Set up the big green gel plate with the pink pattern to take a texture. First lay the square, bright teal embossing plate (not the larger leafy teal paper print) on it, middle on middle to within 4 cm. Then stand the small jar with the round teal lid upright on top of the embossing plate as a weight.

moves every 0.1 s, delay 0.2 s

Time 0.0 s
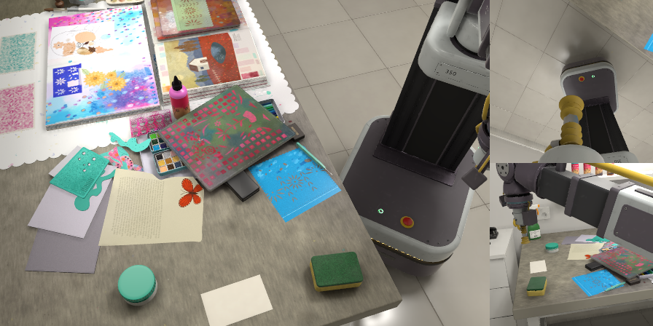C554 R591658352500600500412500547040e601618374

hold
R492502502
R480505505
R465510509
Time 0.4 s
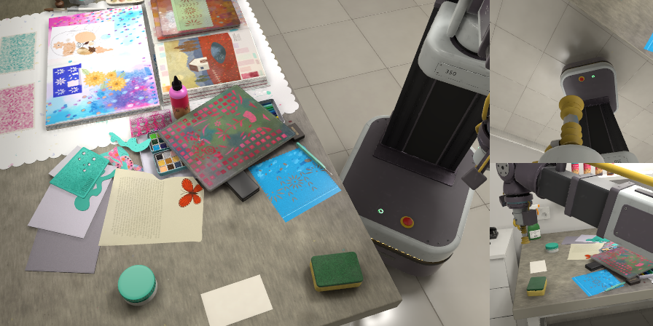C554 R590658352500600500412500547040e601618374

R455513512
R449515513
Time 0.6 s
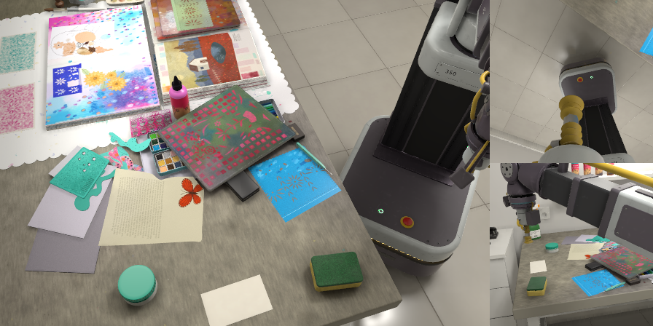C554 R585660354500600500412500547040e598619375

R447516514
R447517515
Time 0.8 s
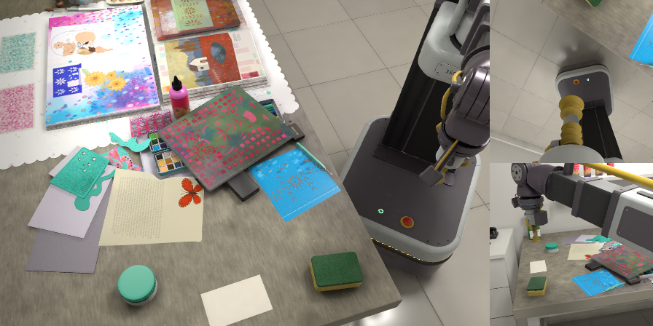C554 R573664357500600500412500547040e585623378

R448517515
R448517515
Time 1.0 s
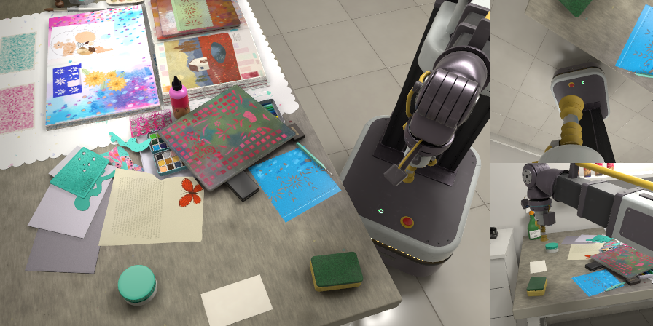C554 R565666360500600500412500547040e581624379

R448517515
R448517515
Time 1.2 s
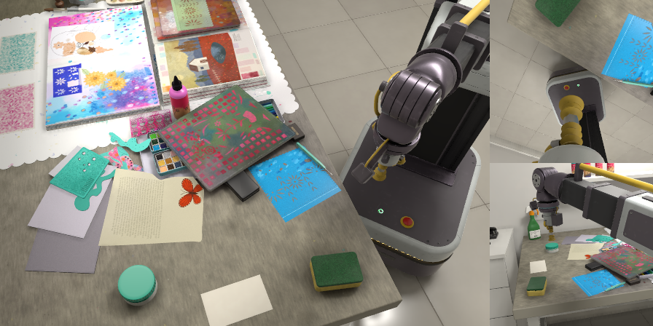C554 R551671364500600500412500547040e567628382

R448518515
R448518515
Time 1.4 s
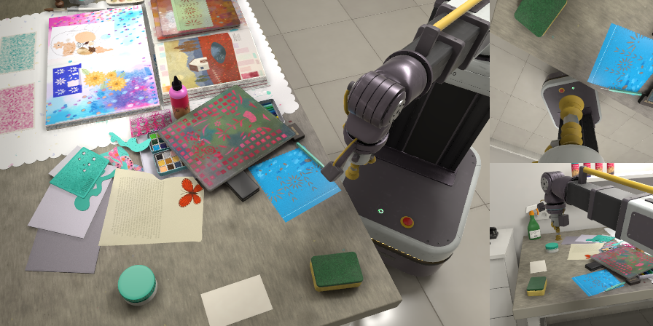C554 R541674367500600500412500547040e557631385

R449517515
R448518516
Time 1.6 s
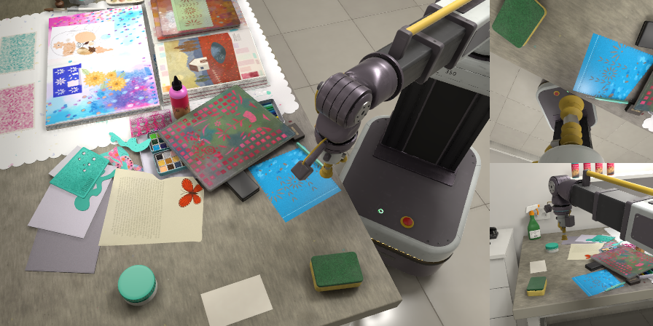C554 R532677369500600500412500547040e552633386

R449518515
R448518515
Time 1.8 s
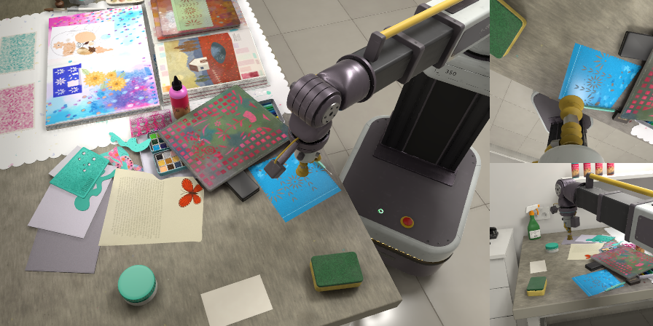C554 R522681373500600500412500547040e543636388

R448517515
R449517515
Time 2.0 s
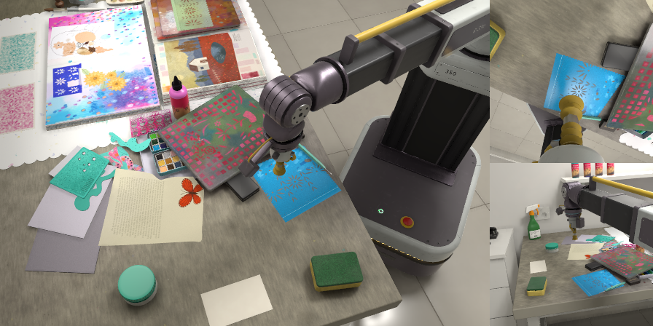C554 R511685376500600500412500547040e533639391

R448517515
R447516514
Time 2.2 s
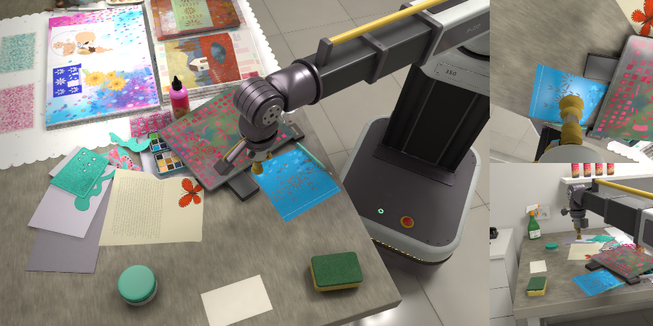C554 R501688379500600500412500547040e524642393

R447516514
R447515514
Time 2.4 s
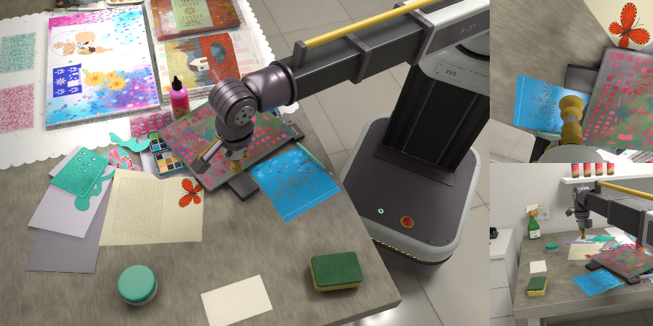C554 R490692383500600500412500547040e514645395

R448515514
R448514513
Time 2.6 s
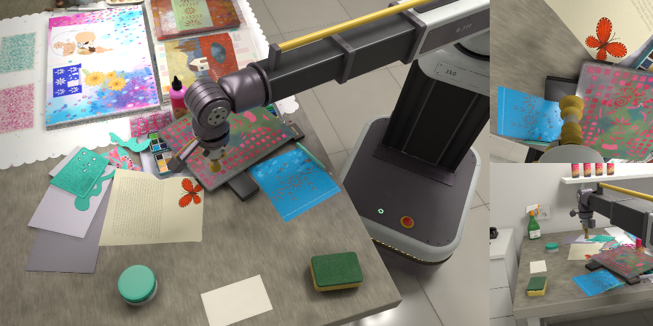C554 R479695386500600500412500547040e503648397

R446514513
R445512511
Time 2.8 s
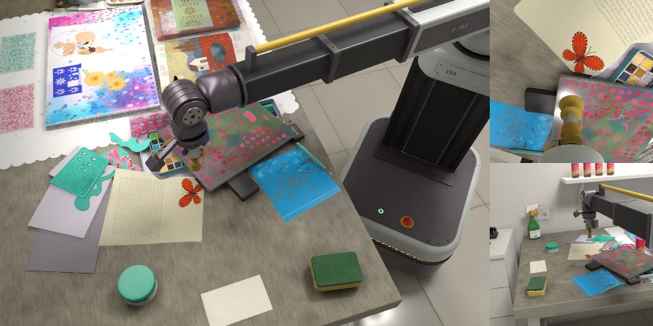C554 R468698389500600500412500547040e493650399

R445512511
R445511511
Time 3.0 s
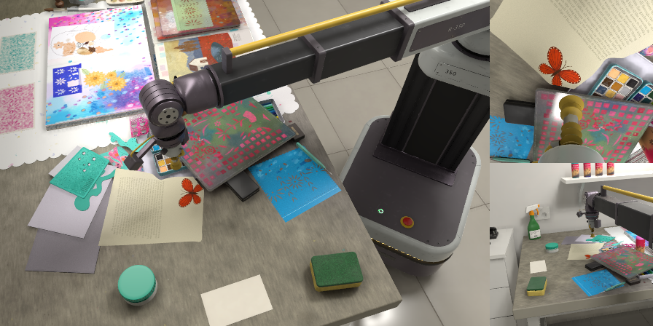C554 R457701391500600500412500547040e483653401

R445509510
R444508509
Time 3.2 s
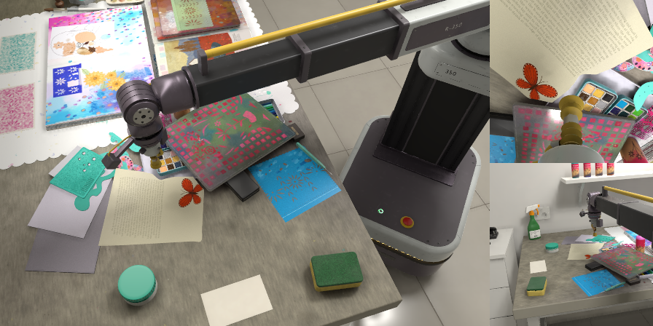C554 R443704394500600500412500547040e466656404

R444507509
R445507508
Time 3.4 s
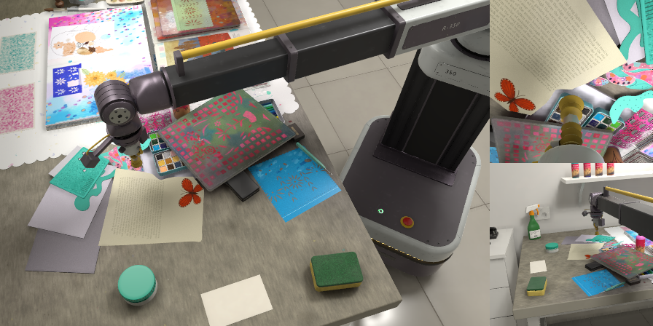C554 R431705396500600500412500547040e455657405

R445506508
R448507506
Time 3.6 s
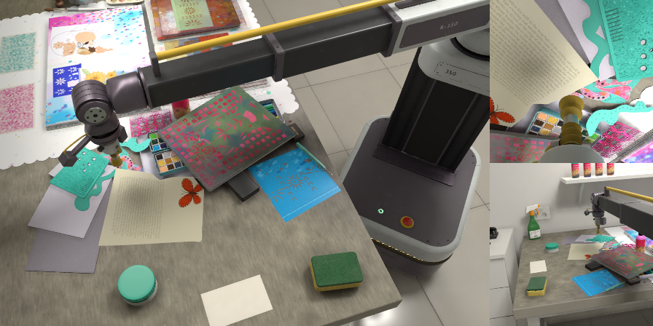C554 R423707398500600500412500547040e449658406

R453508506
R464511504
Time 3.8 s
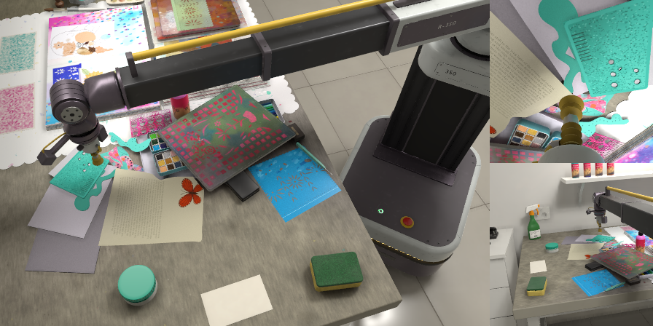C554 R411708400500600500412500547040e438659407

R475513502
R486511501
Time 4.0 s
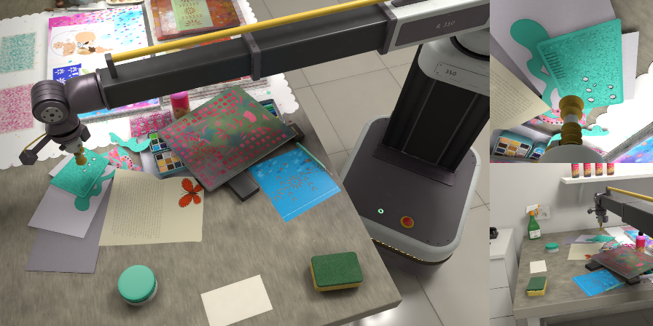C554 R402710401500600500412500547040e428661408

hold
hold
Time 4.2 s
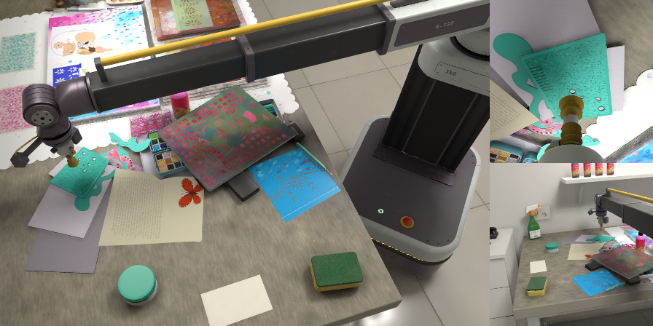C554 R398713401500600500412500547040e422663409

hold
hold
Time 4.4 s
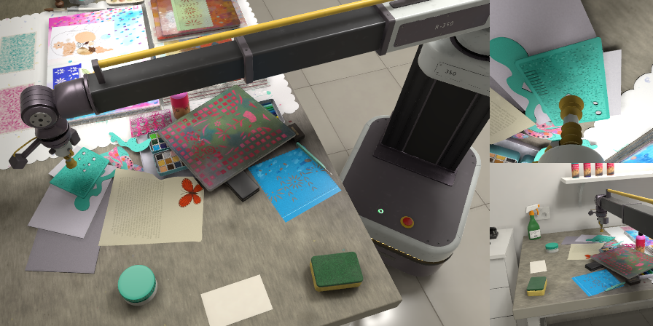C554 R397713401500600500412500547040e421664409

R499507499500500500460
R499515498
R498522498
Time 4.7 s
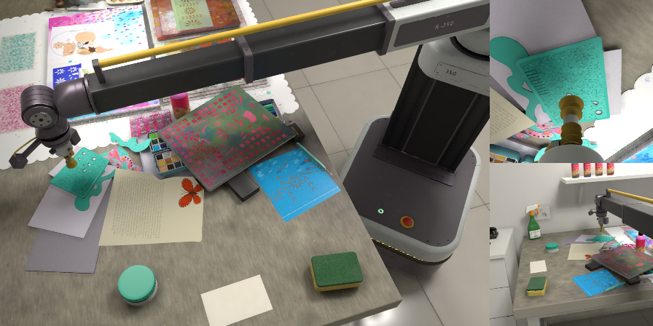C554 R397713401500600500412500547040e421664409

R499522499
R500518499
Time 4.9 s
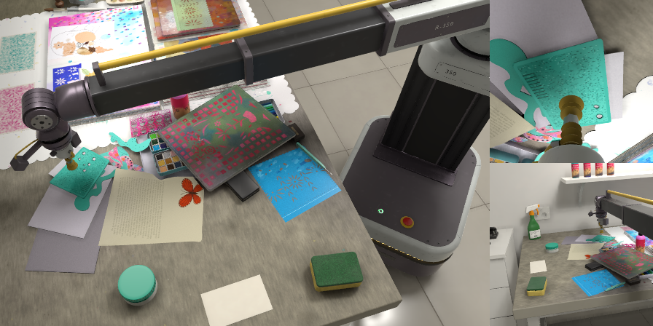C554 R397716401500600500412500547040e421667408

R500512499
R500507500
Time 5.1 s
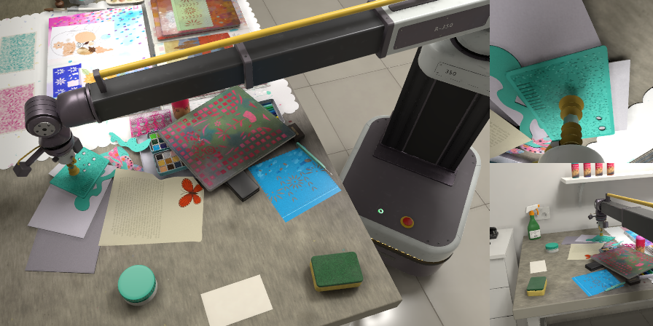C554 R397721401500600500412500547000e421671408

hold
hold
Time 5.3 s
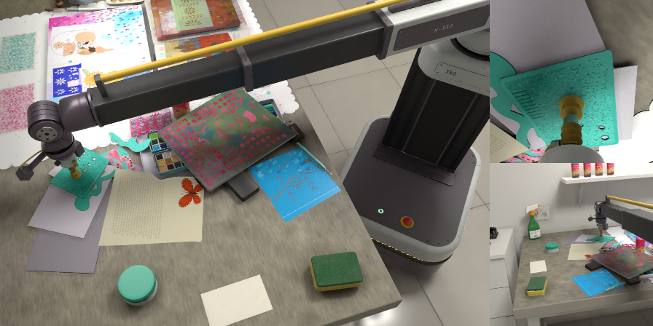C554 R397723401500600500412500547000e421674408

R500496500
R500489500
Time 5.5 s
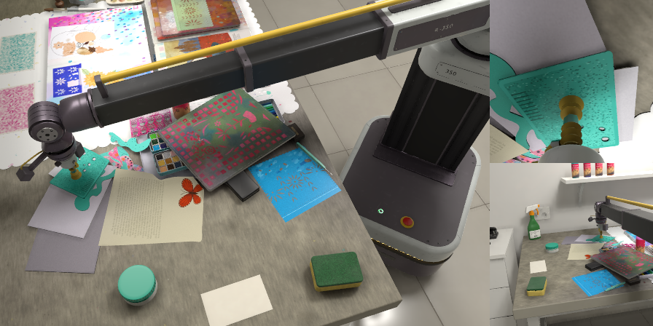C554 R397724401500600500412500547000e420674408

R502479501
R505474502
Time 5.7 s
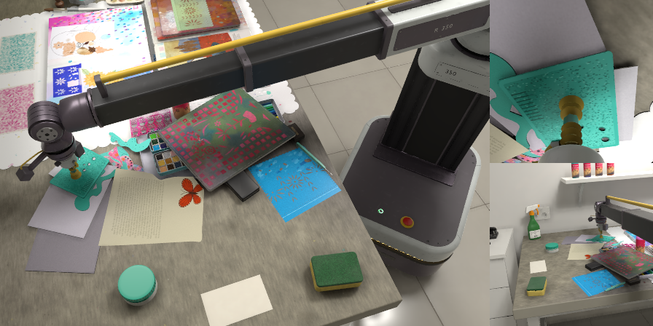C554 R397723401500600500412500547000e420674408

R510476503
R514483505
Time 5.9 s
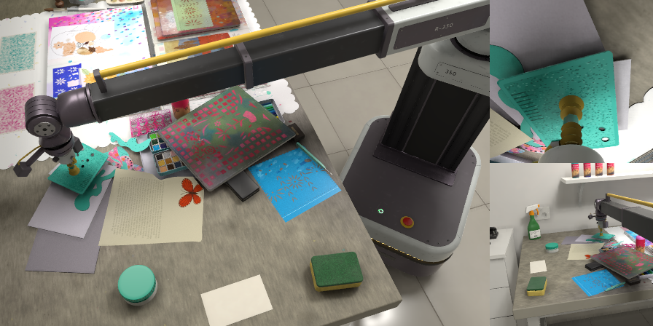C554 R397718401500600500412500547000e421670408

R511491504
hold
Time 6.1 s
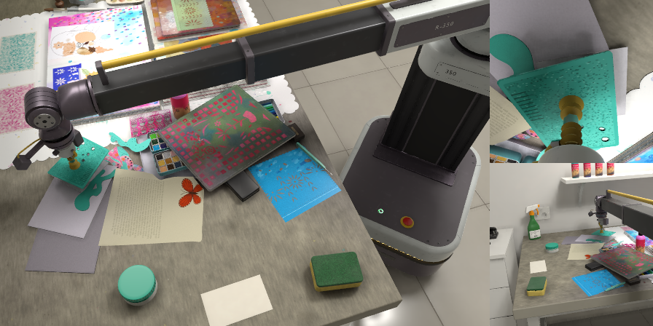C554 R399714402500600500412500547000e422665409

hold
hold
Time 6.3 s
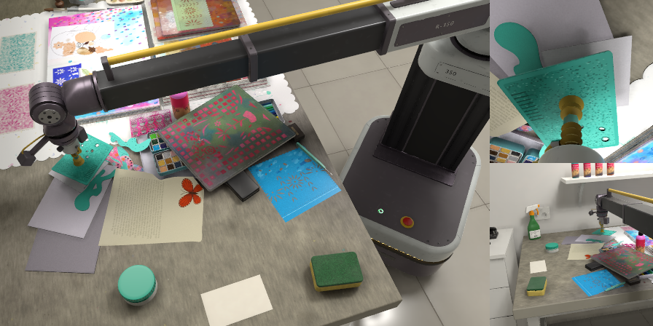C554 R402712402500600500412500547000e425663410

R512498503
R526497508
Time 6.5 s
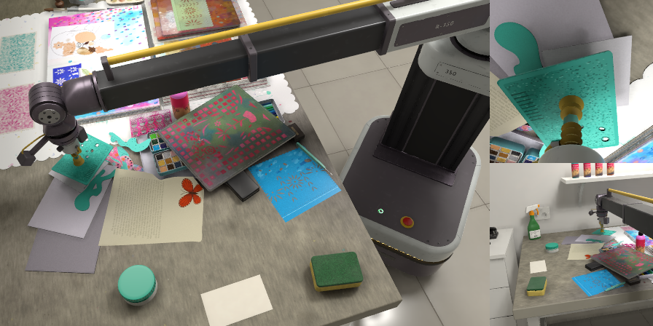C554 R401712402500600500412500547000e425663410

R539494512
R546494514
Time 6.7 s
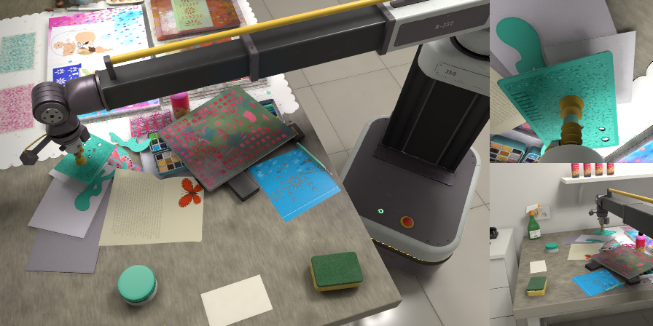C554 R406712404500600500412500547000e430663411

R551495513
R553496511
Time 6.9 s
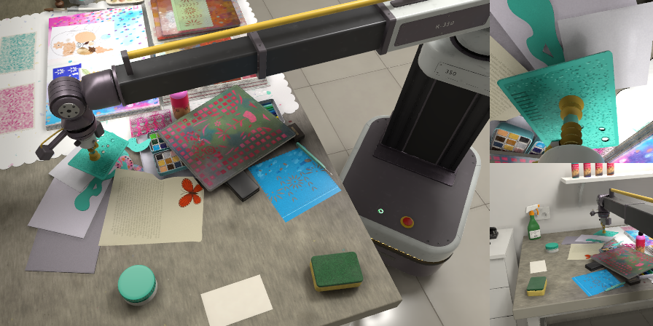C554 R413711406500600500412500547000e434662412

R553497508
R554498506
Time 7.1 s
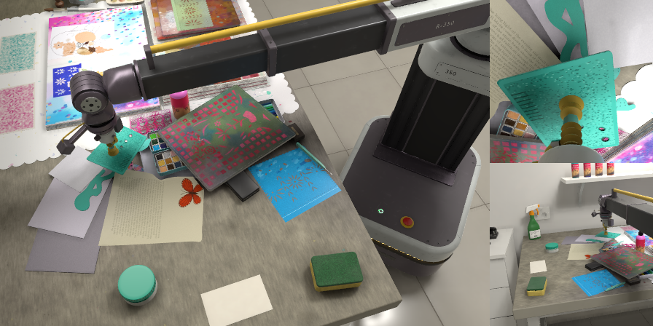C554 R424710408500600500412500547000e445661415

R554499507
R553499510
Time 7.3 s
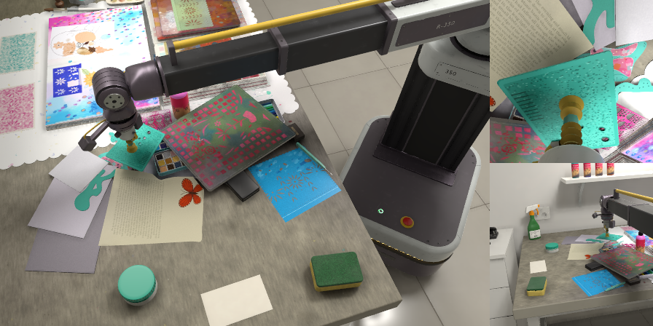C554 R435709410500600500412500547000e456661417

R552499514
R552499517
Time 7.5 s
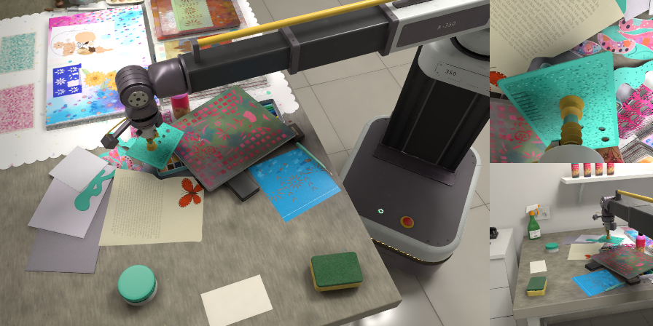C554 R449709411500600500412500547000e472661420

R551499520
R549500523
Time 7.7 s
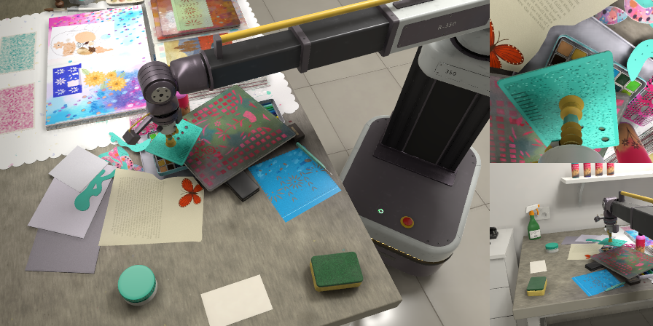C554 R457709414500600500412500547000e478660421

R545504524
R540510523
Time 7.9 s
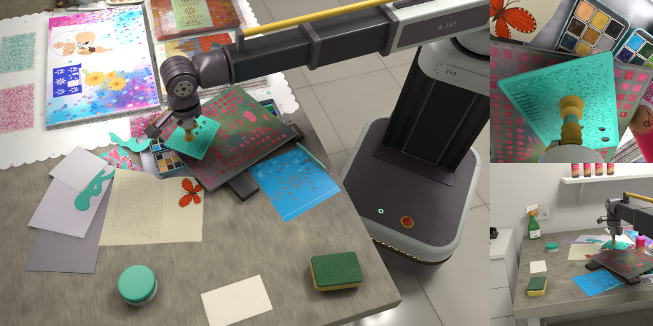C554 R467709418500600500412500547000e488660425

R528518517
R517523510
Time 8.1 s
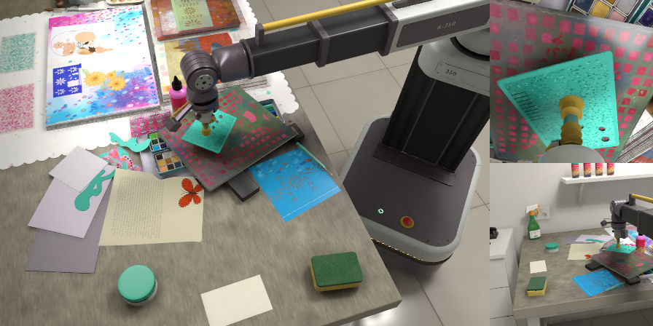C554 R476710423500600500412500547000e498661430

R507522504
R503517501
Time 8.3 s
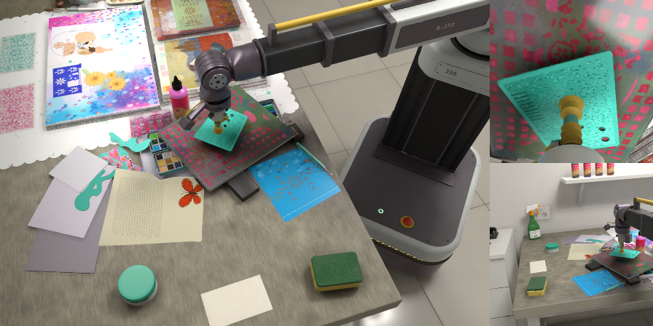C554 R482714426500600500412500547000e505664433

R500508500
R500503500500500500530
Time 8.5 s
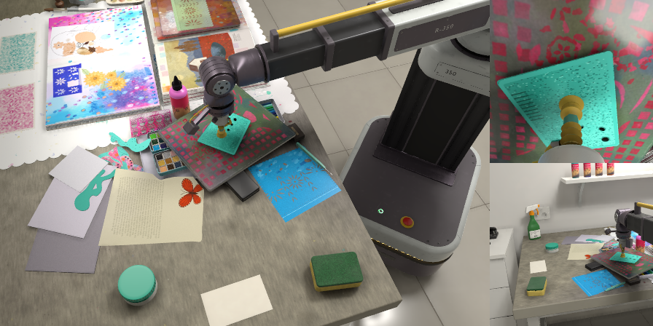C554 R483718426500600500412500547000e506668434

hold
hold
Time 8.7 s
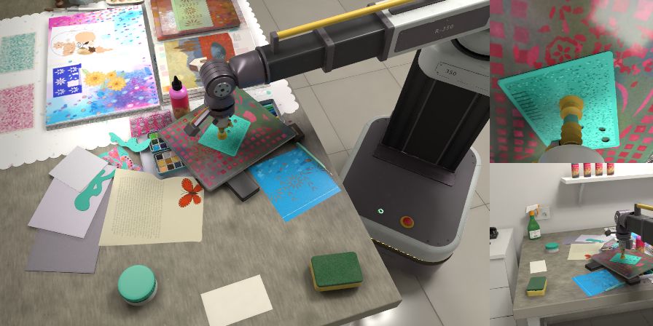C554 R483719426500600500412500547000e507669434

hold
hold
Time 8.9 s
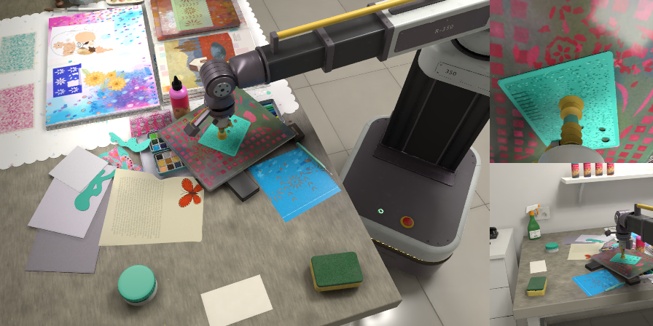C554 R483719427500600500412500547040e507669434

hold
R499490499
R498479496
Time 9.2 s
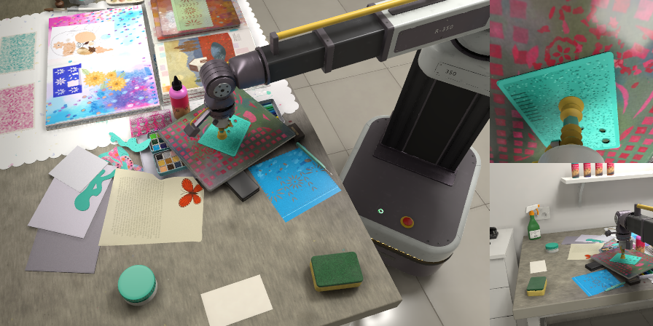C554 R483720427500600500412500547040e507670434

R494471485
R489470472
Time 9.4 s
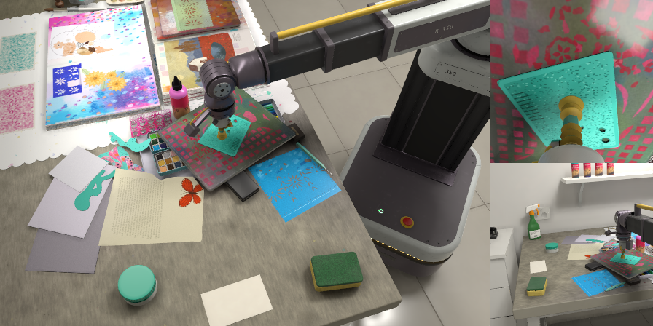C554 R483718426500600500412500547040e507669434

R483480460
R481491453
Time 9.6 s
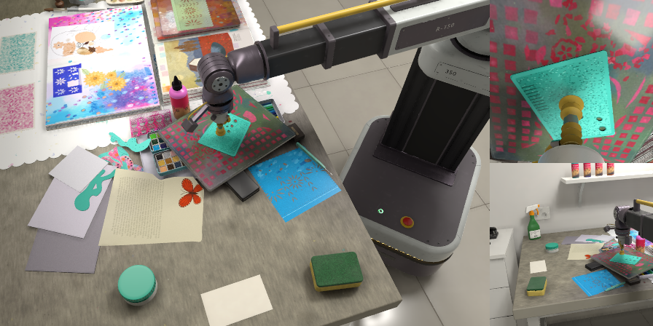C554 R482712424500600500412500547040e506664432

R479498449
R479499447
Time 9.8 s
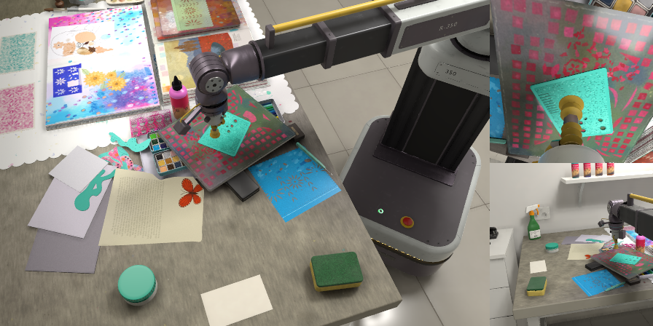C554 R479707416500600500412500547040e502659425

R479500448
R479500449
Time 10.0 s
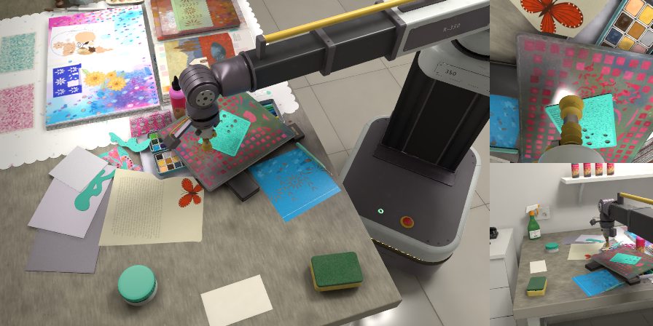C554 R474707406500600500412500547040e497659415

R479500448
R479500449
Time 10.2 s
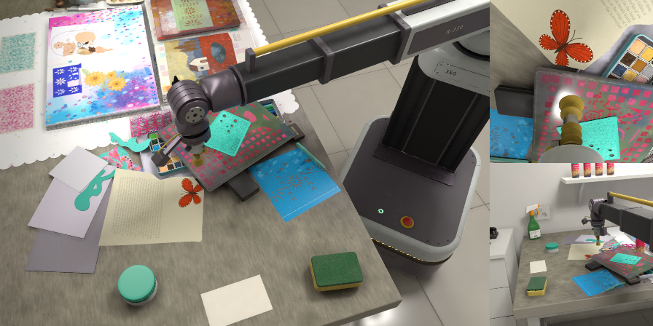C554 R470707395500600500412500547040e492659406

R480500448
R479500448
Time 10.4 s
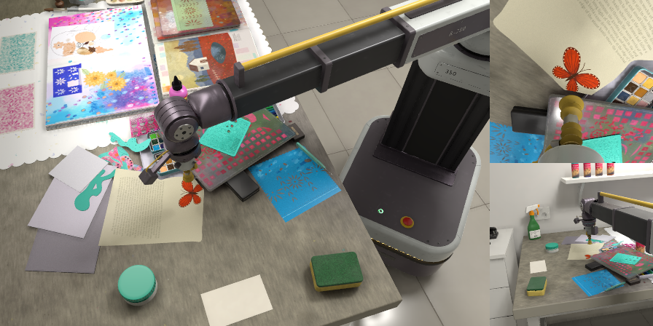C554 R464707382500600500412500547040e485659391

R479500449
R479500449
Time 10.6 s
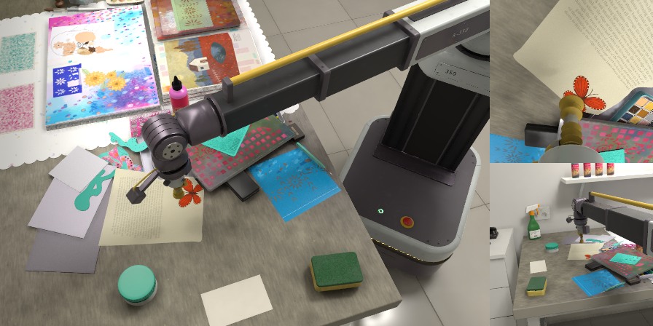C554 R461707374500600500412500547040e482659386

R479500448
R480500449
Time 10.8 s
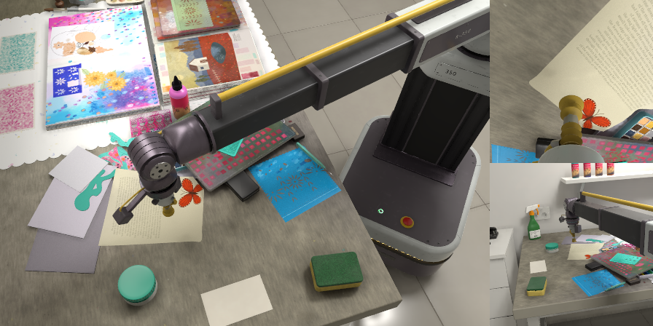C554 R456707363500600500412500547040e477659376

R482500454
R484500460
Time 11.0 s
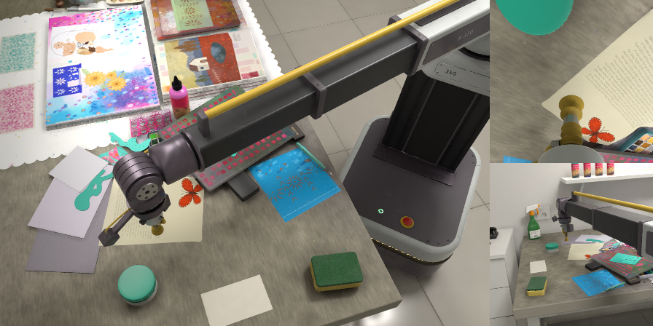C554 R452707353500600500412500547040e473659366

R487500468
R490500476
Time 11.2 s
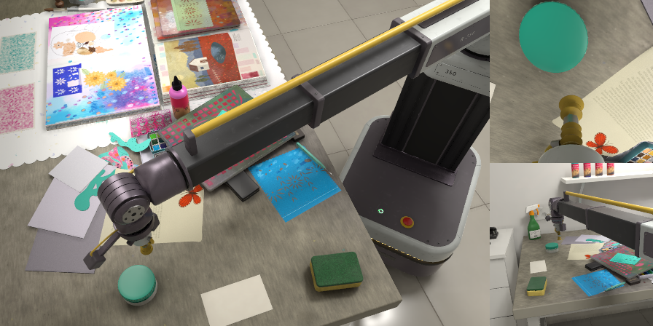C554 R448707343500600500412500547040e468659357

R494500487
hold
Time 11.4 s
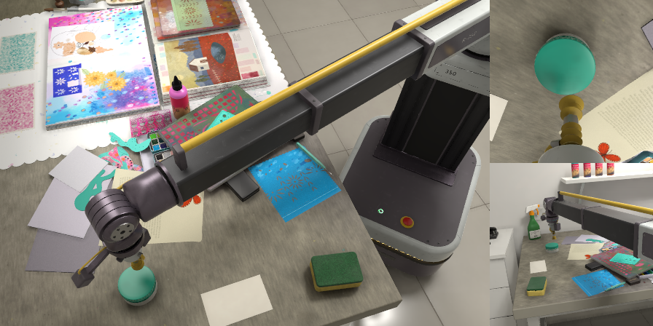C554 R445707336500600500412500547040e465659350

hold
hold
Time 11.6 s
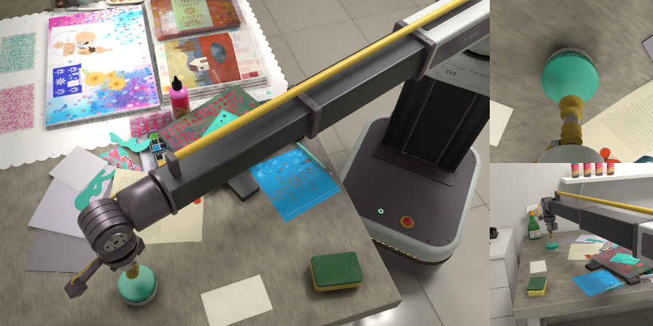C554 R443707333500600500412500547040e463659347

R500507500500500500460
R500514500
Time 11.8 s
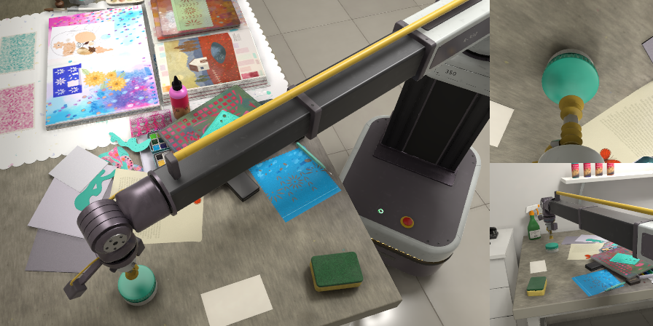C554 R443707333500600500412500547040e463659347

R500520500
R500520500
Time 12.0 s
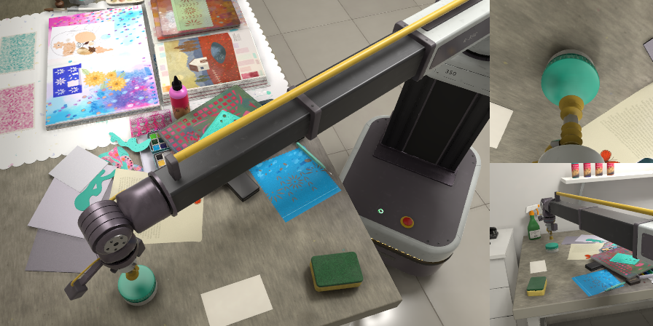C554 R443709333500600500412500547040e463660347

R500516500
R500511500
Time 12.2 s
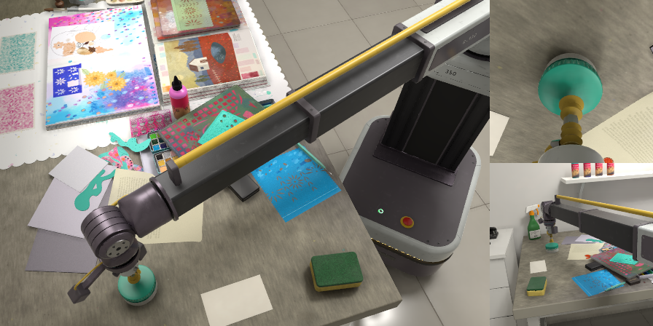C554 R443714333500600500412500547000e463665347

R500507500
R500503500
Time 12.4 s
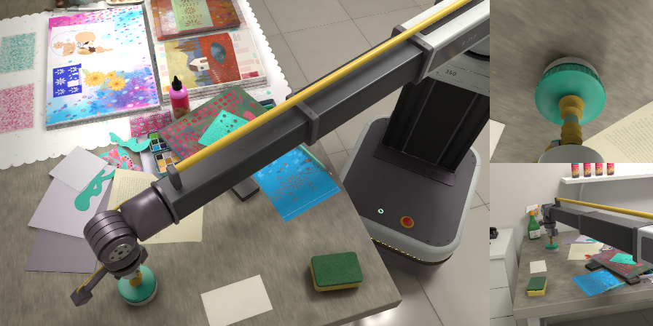C554 R443716332500600500412500547000e463666347

hold
hold
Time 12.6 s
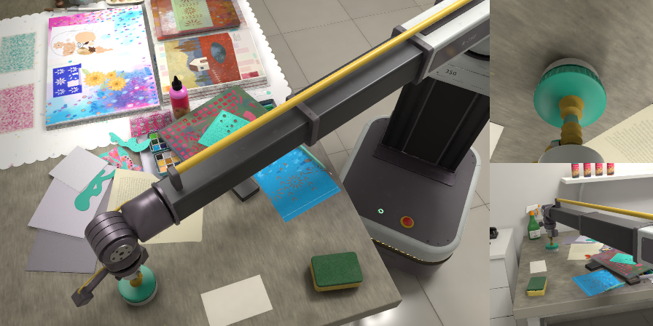C554 R443717332500600500412500547000e463668347

R500496500
R500488500
R501476501
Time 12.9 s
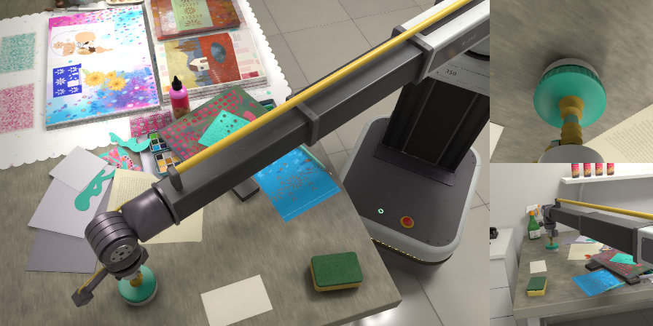C554 R443717332500600500412500547000e463668347

R502470504
R504473510
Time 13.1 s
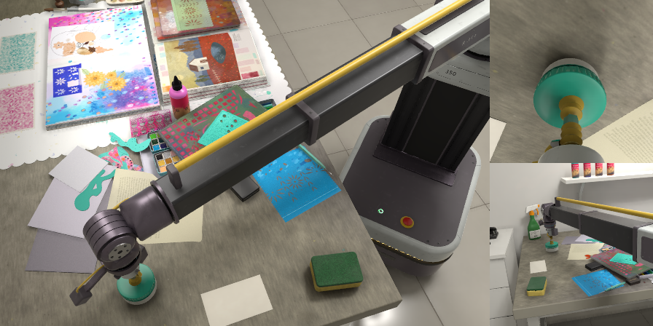C554 R443714332500600500412500547000e463666347

R506480515
R505490511
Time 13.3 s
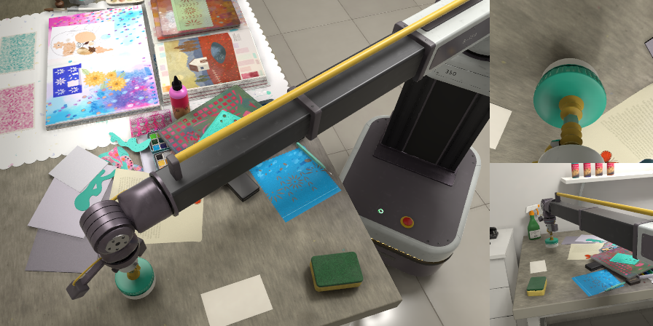C554 R444706334500600500412500547000e464658349

R502496505
hold
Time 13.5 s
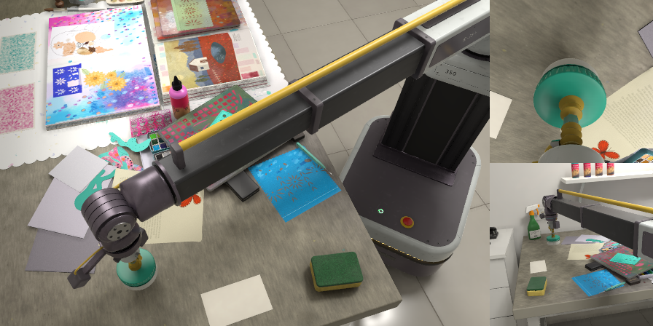C554 R445704337500600500412500547000e465657350

hold
hold
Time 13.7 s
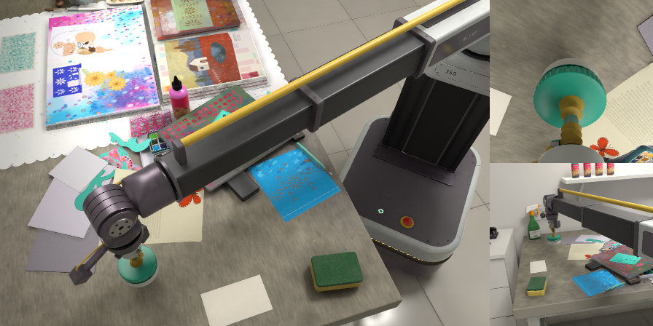C554 R445704337500600500412500547000e466656351

R505498512
R510495525
R516493539
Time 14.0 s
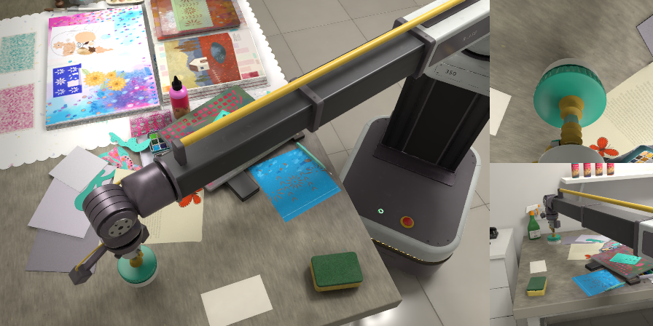C554 R446703338500600500412500547000e466655353

R520493545
R522495550
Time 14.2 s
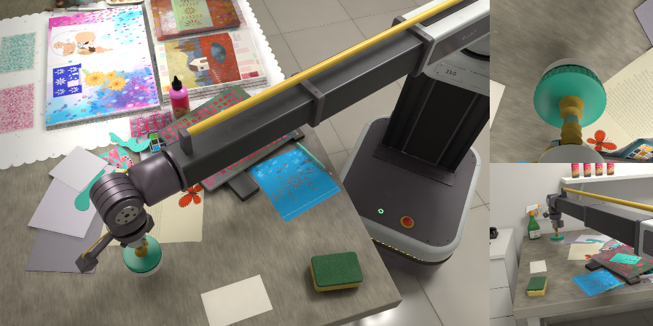C554 R448702344500600500412500547000e468655356

R522495552
R522497552
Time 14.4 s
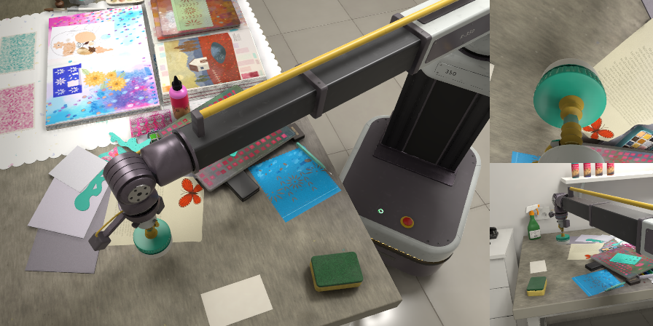C554 R452701353500600500412500547000e472654365

R521498551
R521499551
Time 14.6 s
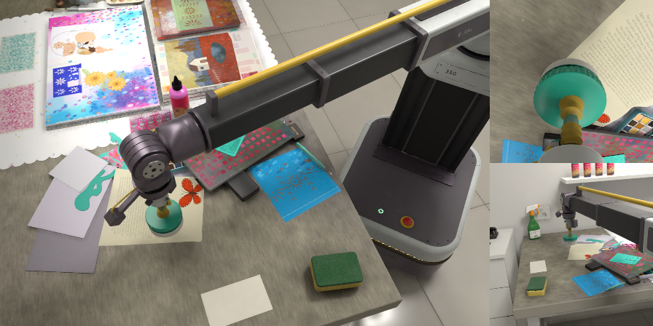C554 R457700364500600500412500547000e477653375

R521499552
R522499552
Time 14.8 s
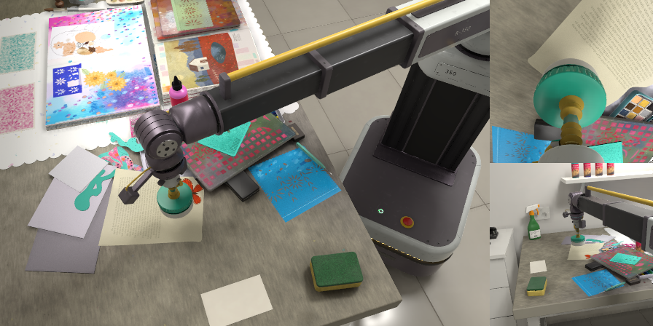C554 R462700375500600500412500547000e482652385

R522499551
R522500552
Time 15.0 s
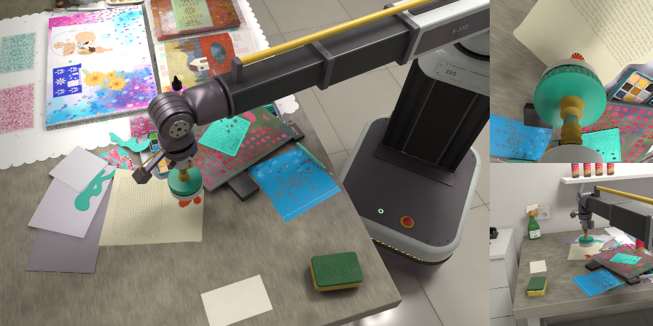C554 R467700388500600500412500547000e490652399

R521499552
R521499552
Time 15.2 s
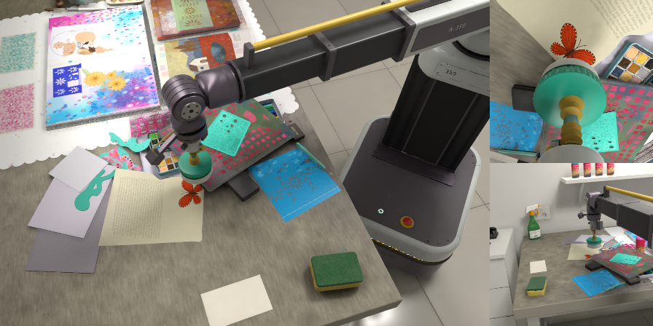C554 R471700396500600500412500547000e492652404

R521500551
R521504549
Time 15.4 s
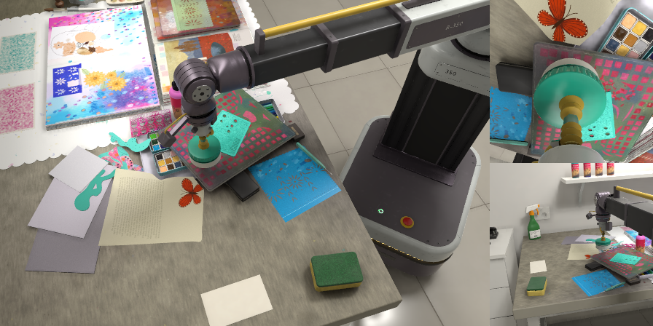C554 R477699409500600500412500547000e500652419

R519509544
R514517533
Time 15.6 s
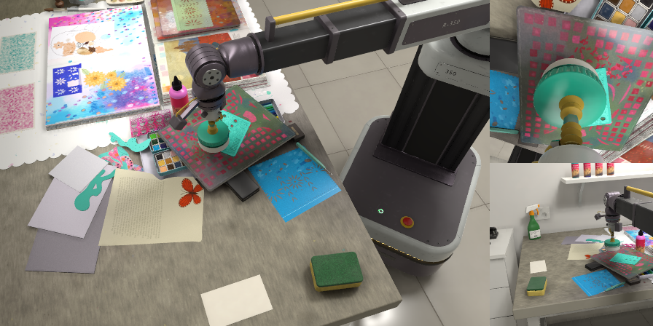C554 R480700417500600500412500547000e502652424

R508523520
R503522509
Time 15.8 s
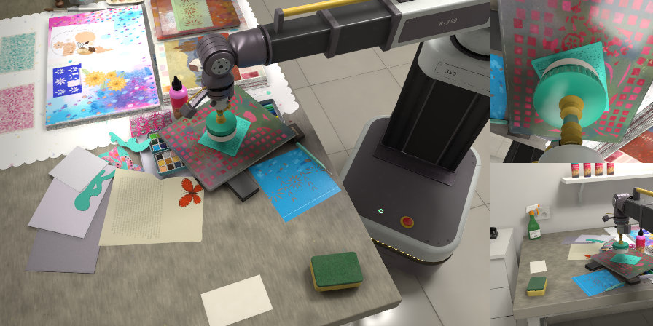C554 R484702426500600500412500547000e507654432

R501516503
R500509500
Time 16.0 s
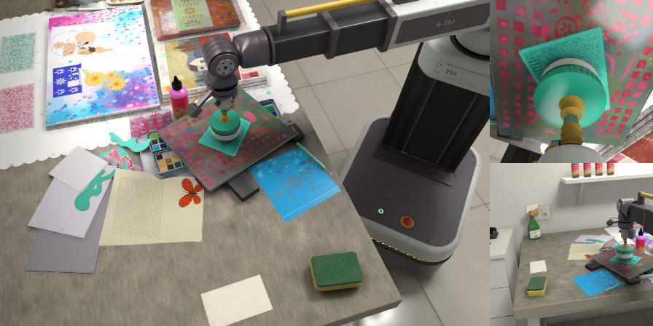C554 R485707429500600500412500547000e509658436

R500504500500500500530
R500502500
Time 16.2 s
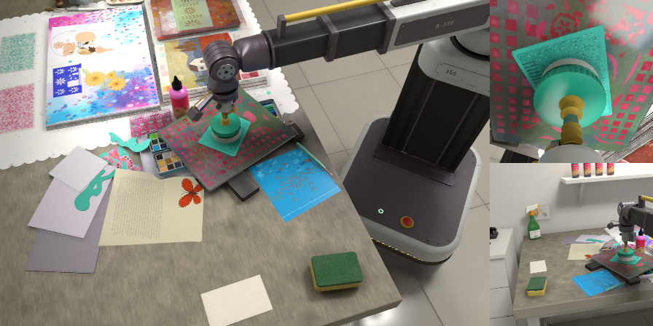C554 R485710429500600500412500547000e509661437

hold
hold
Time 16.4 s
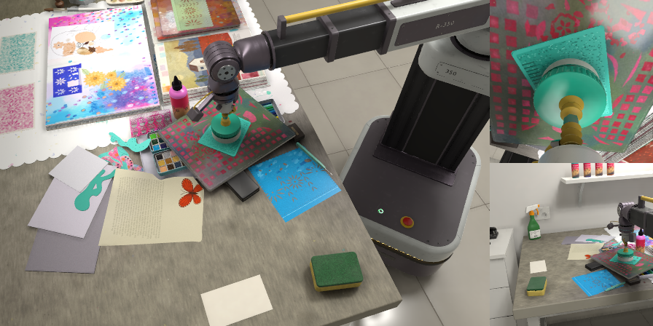C554 R485710429500600500412500547000e509661437

hold
hold
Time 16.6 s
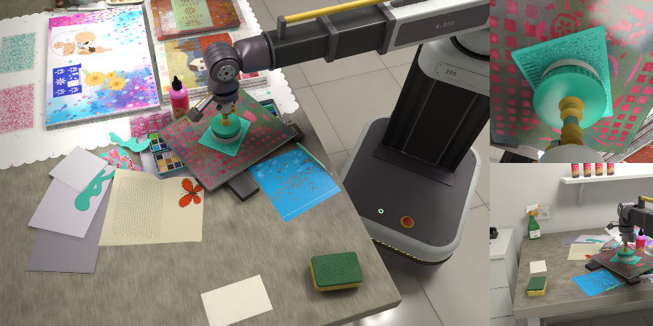C554 R485710429500600500412500547040e509662437

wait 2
R500491500
R500479500
R500465500
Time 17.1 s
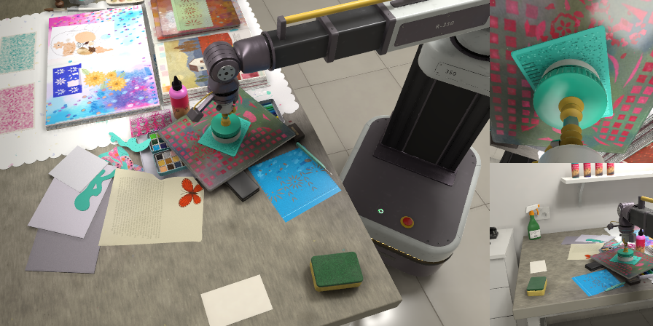C554 R486710429500600500412500547040e509662437

R500456500
R500453500
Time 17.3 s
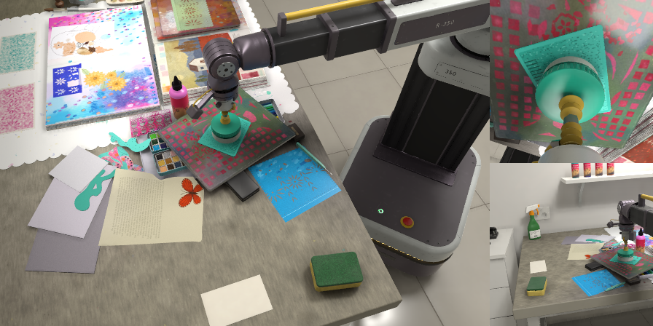C554 R485706429500600500412500547040e509658437

R500455500
R500463500
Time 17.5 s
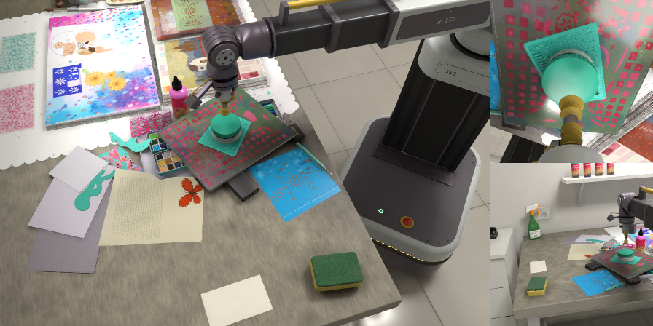C554 R485698429500600500412500547040e509651437

R500472500
R500484500
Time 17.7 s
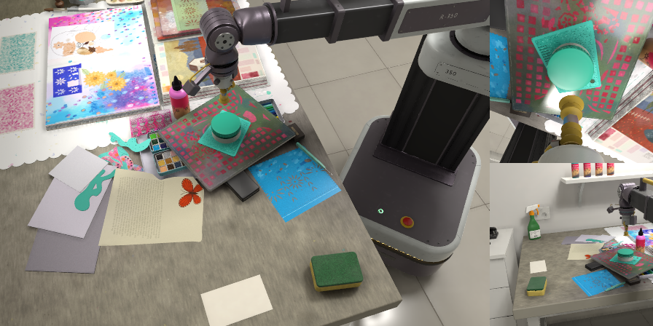C554 R485686429500600500412500547040e509640437

hold
hold
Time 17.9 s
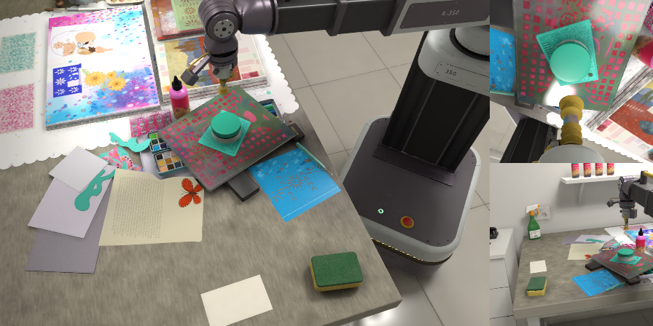C554 R485682429500600500412500547040e509637437

hold
R500500500
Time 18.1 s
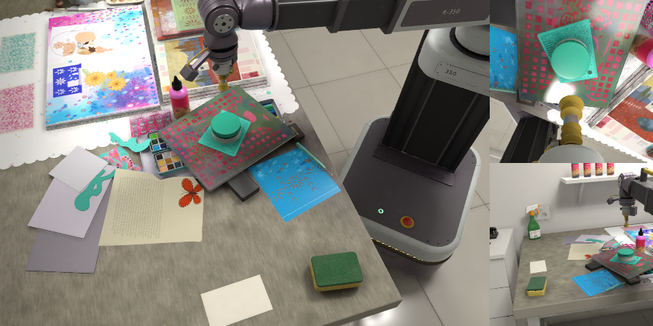C554 R486680429500600500412500547040e509636437

hold
hold
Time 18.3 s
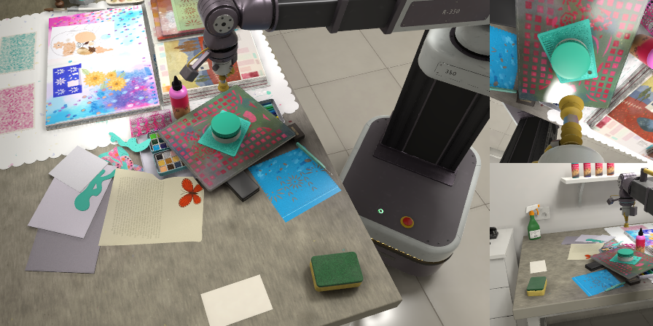C554 R485680429500600500412500547040e509636437

hold
hold
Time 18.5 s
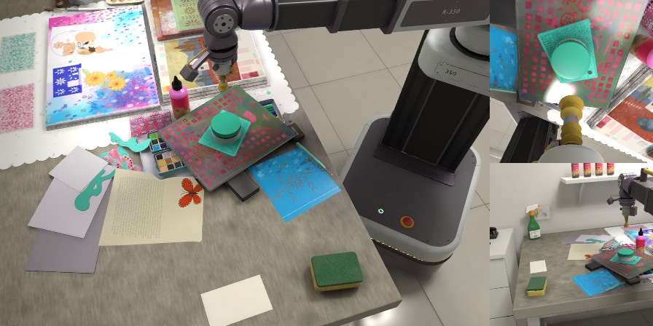C554 R485680429500600500412500547040e509636437

hold
hold
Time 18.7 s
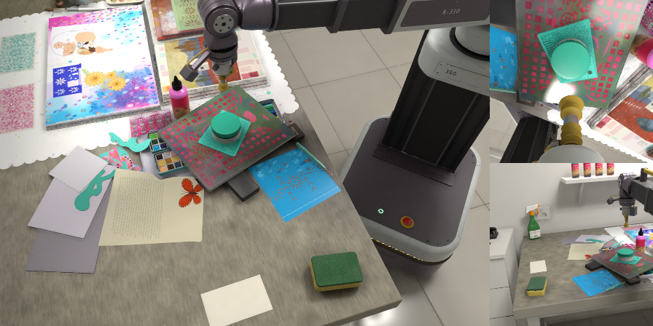C554 R485680429500600500412500547040e509636437

hold
hold
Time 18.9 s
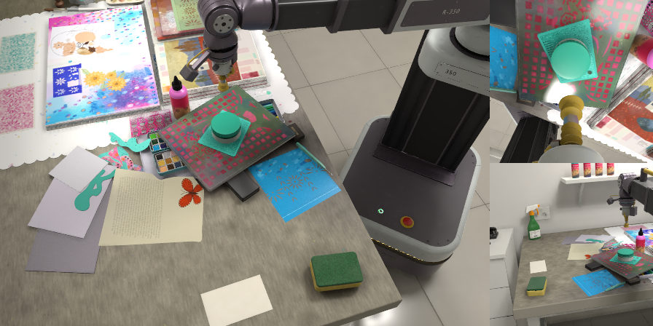C554 R485680429500600500412500547040e509636437

done
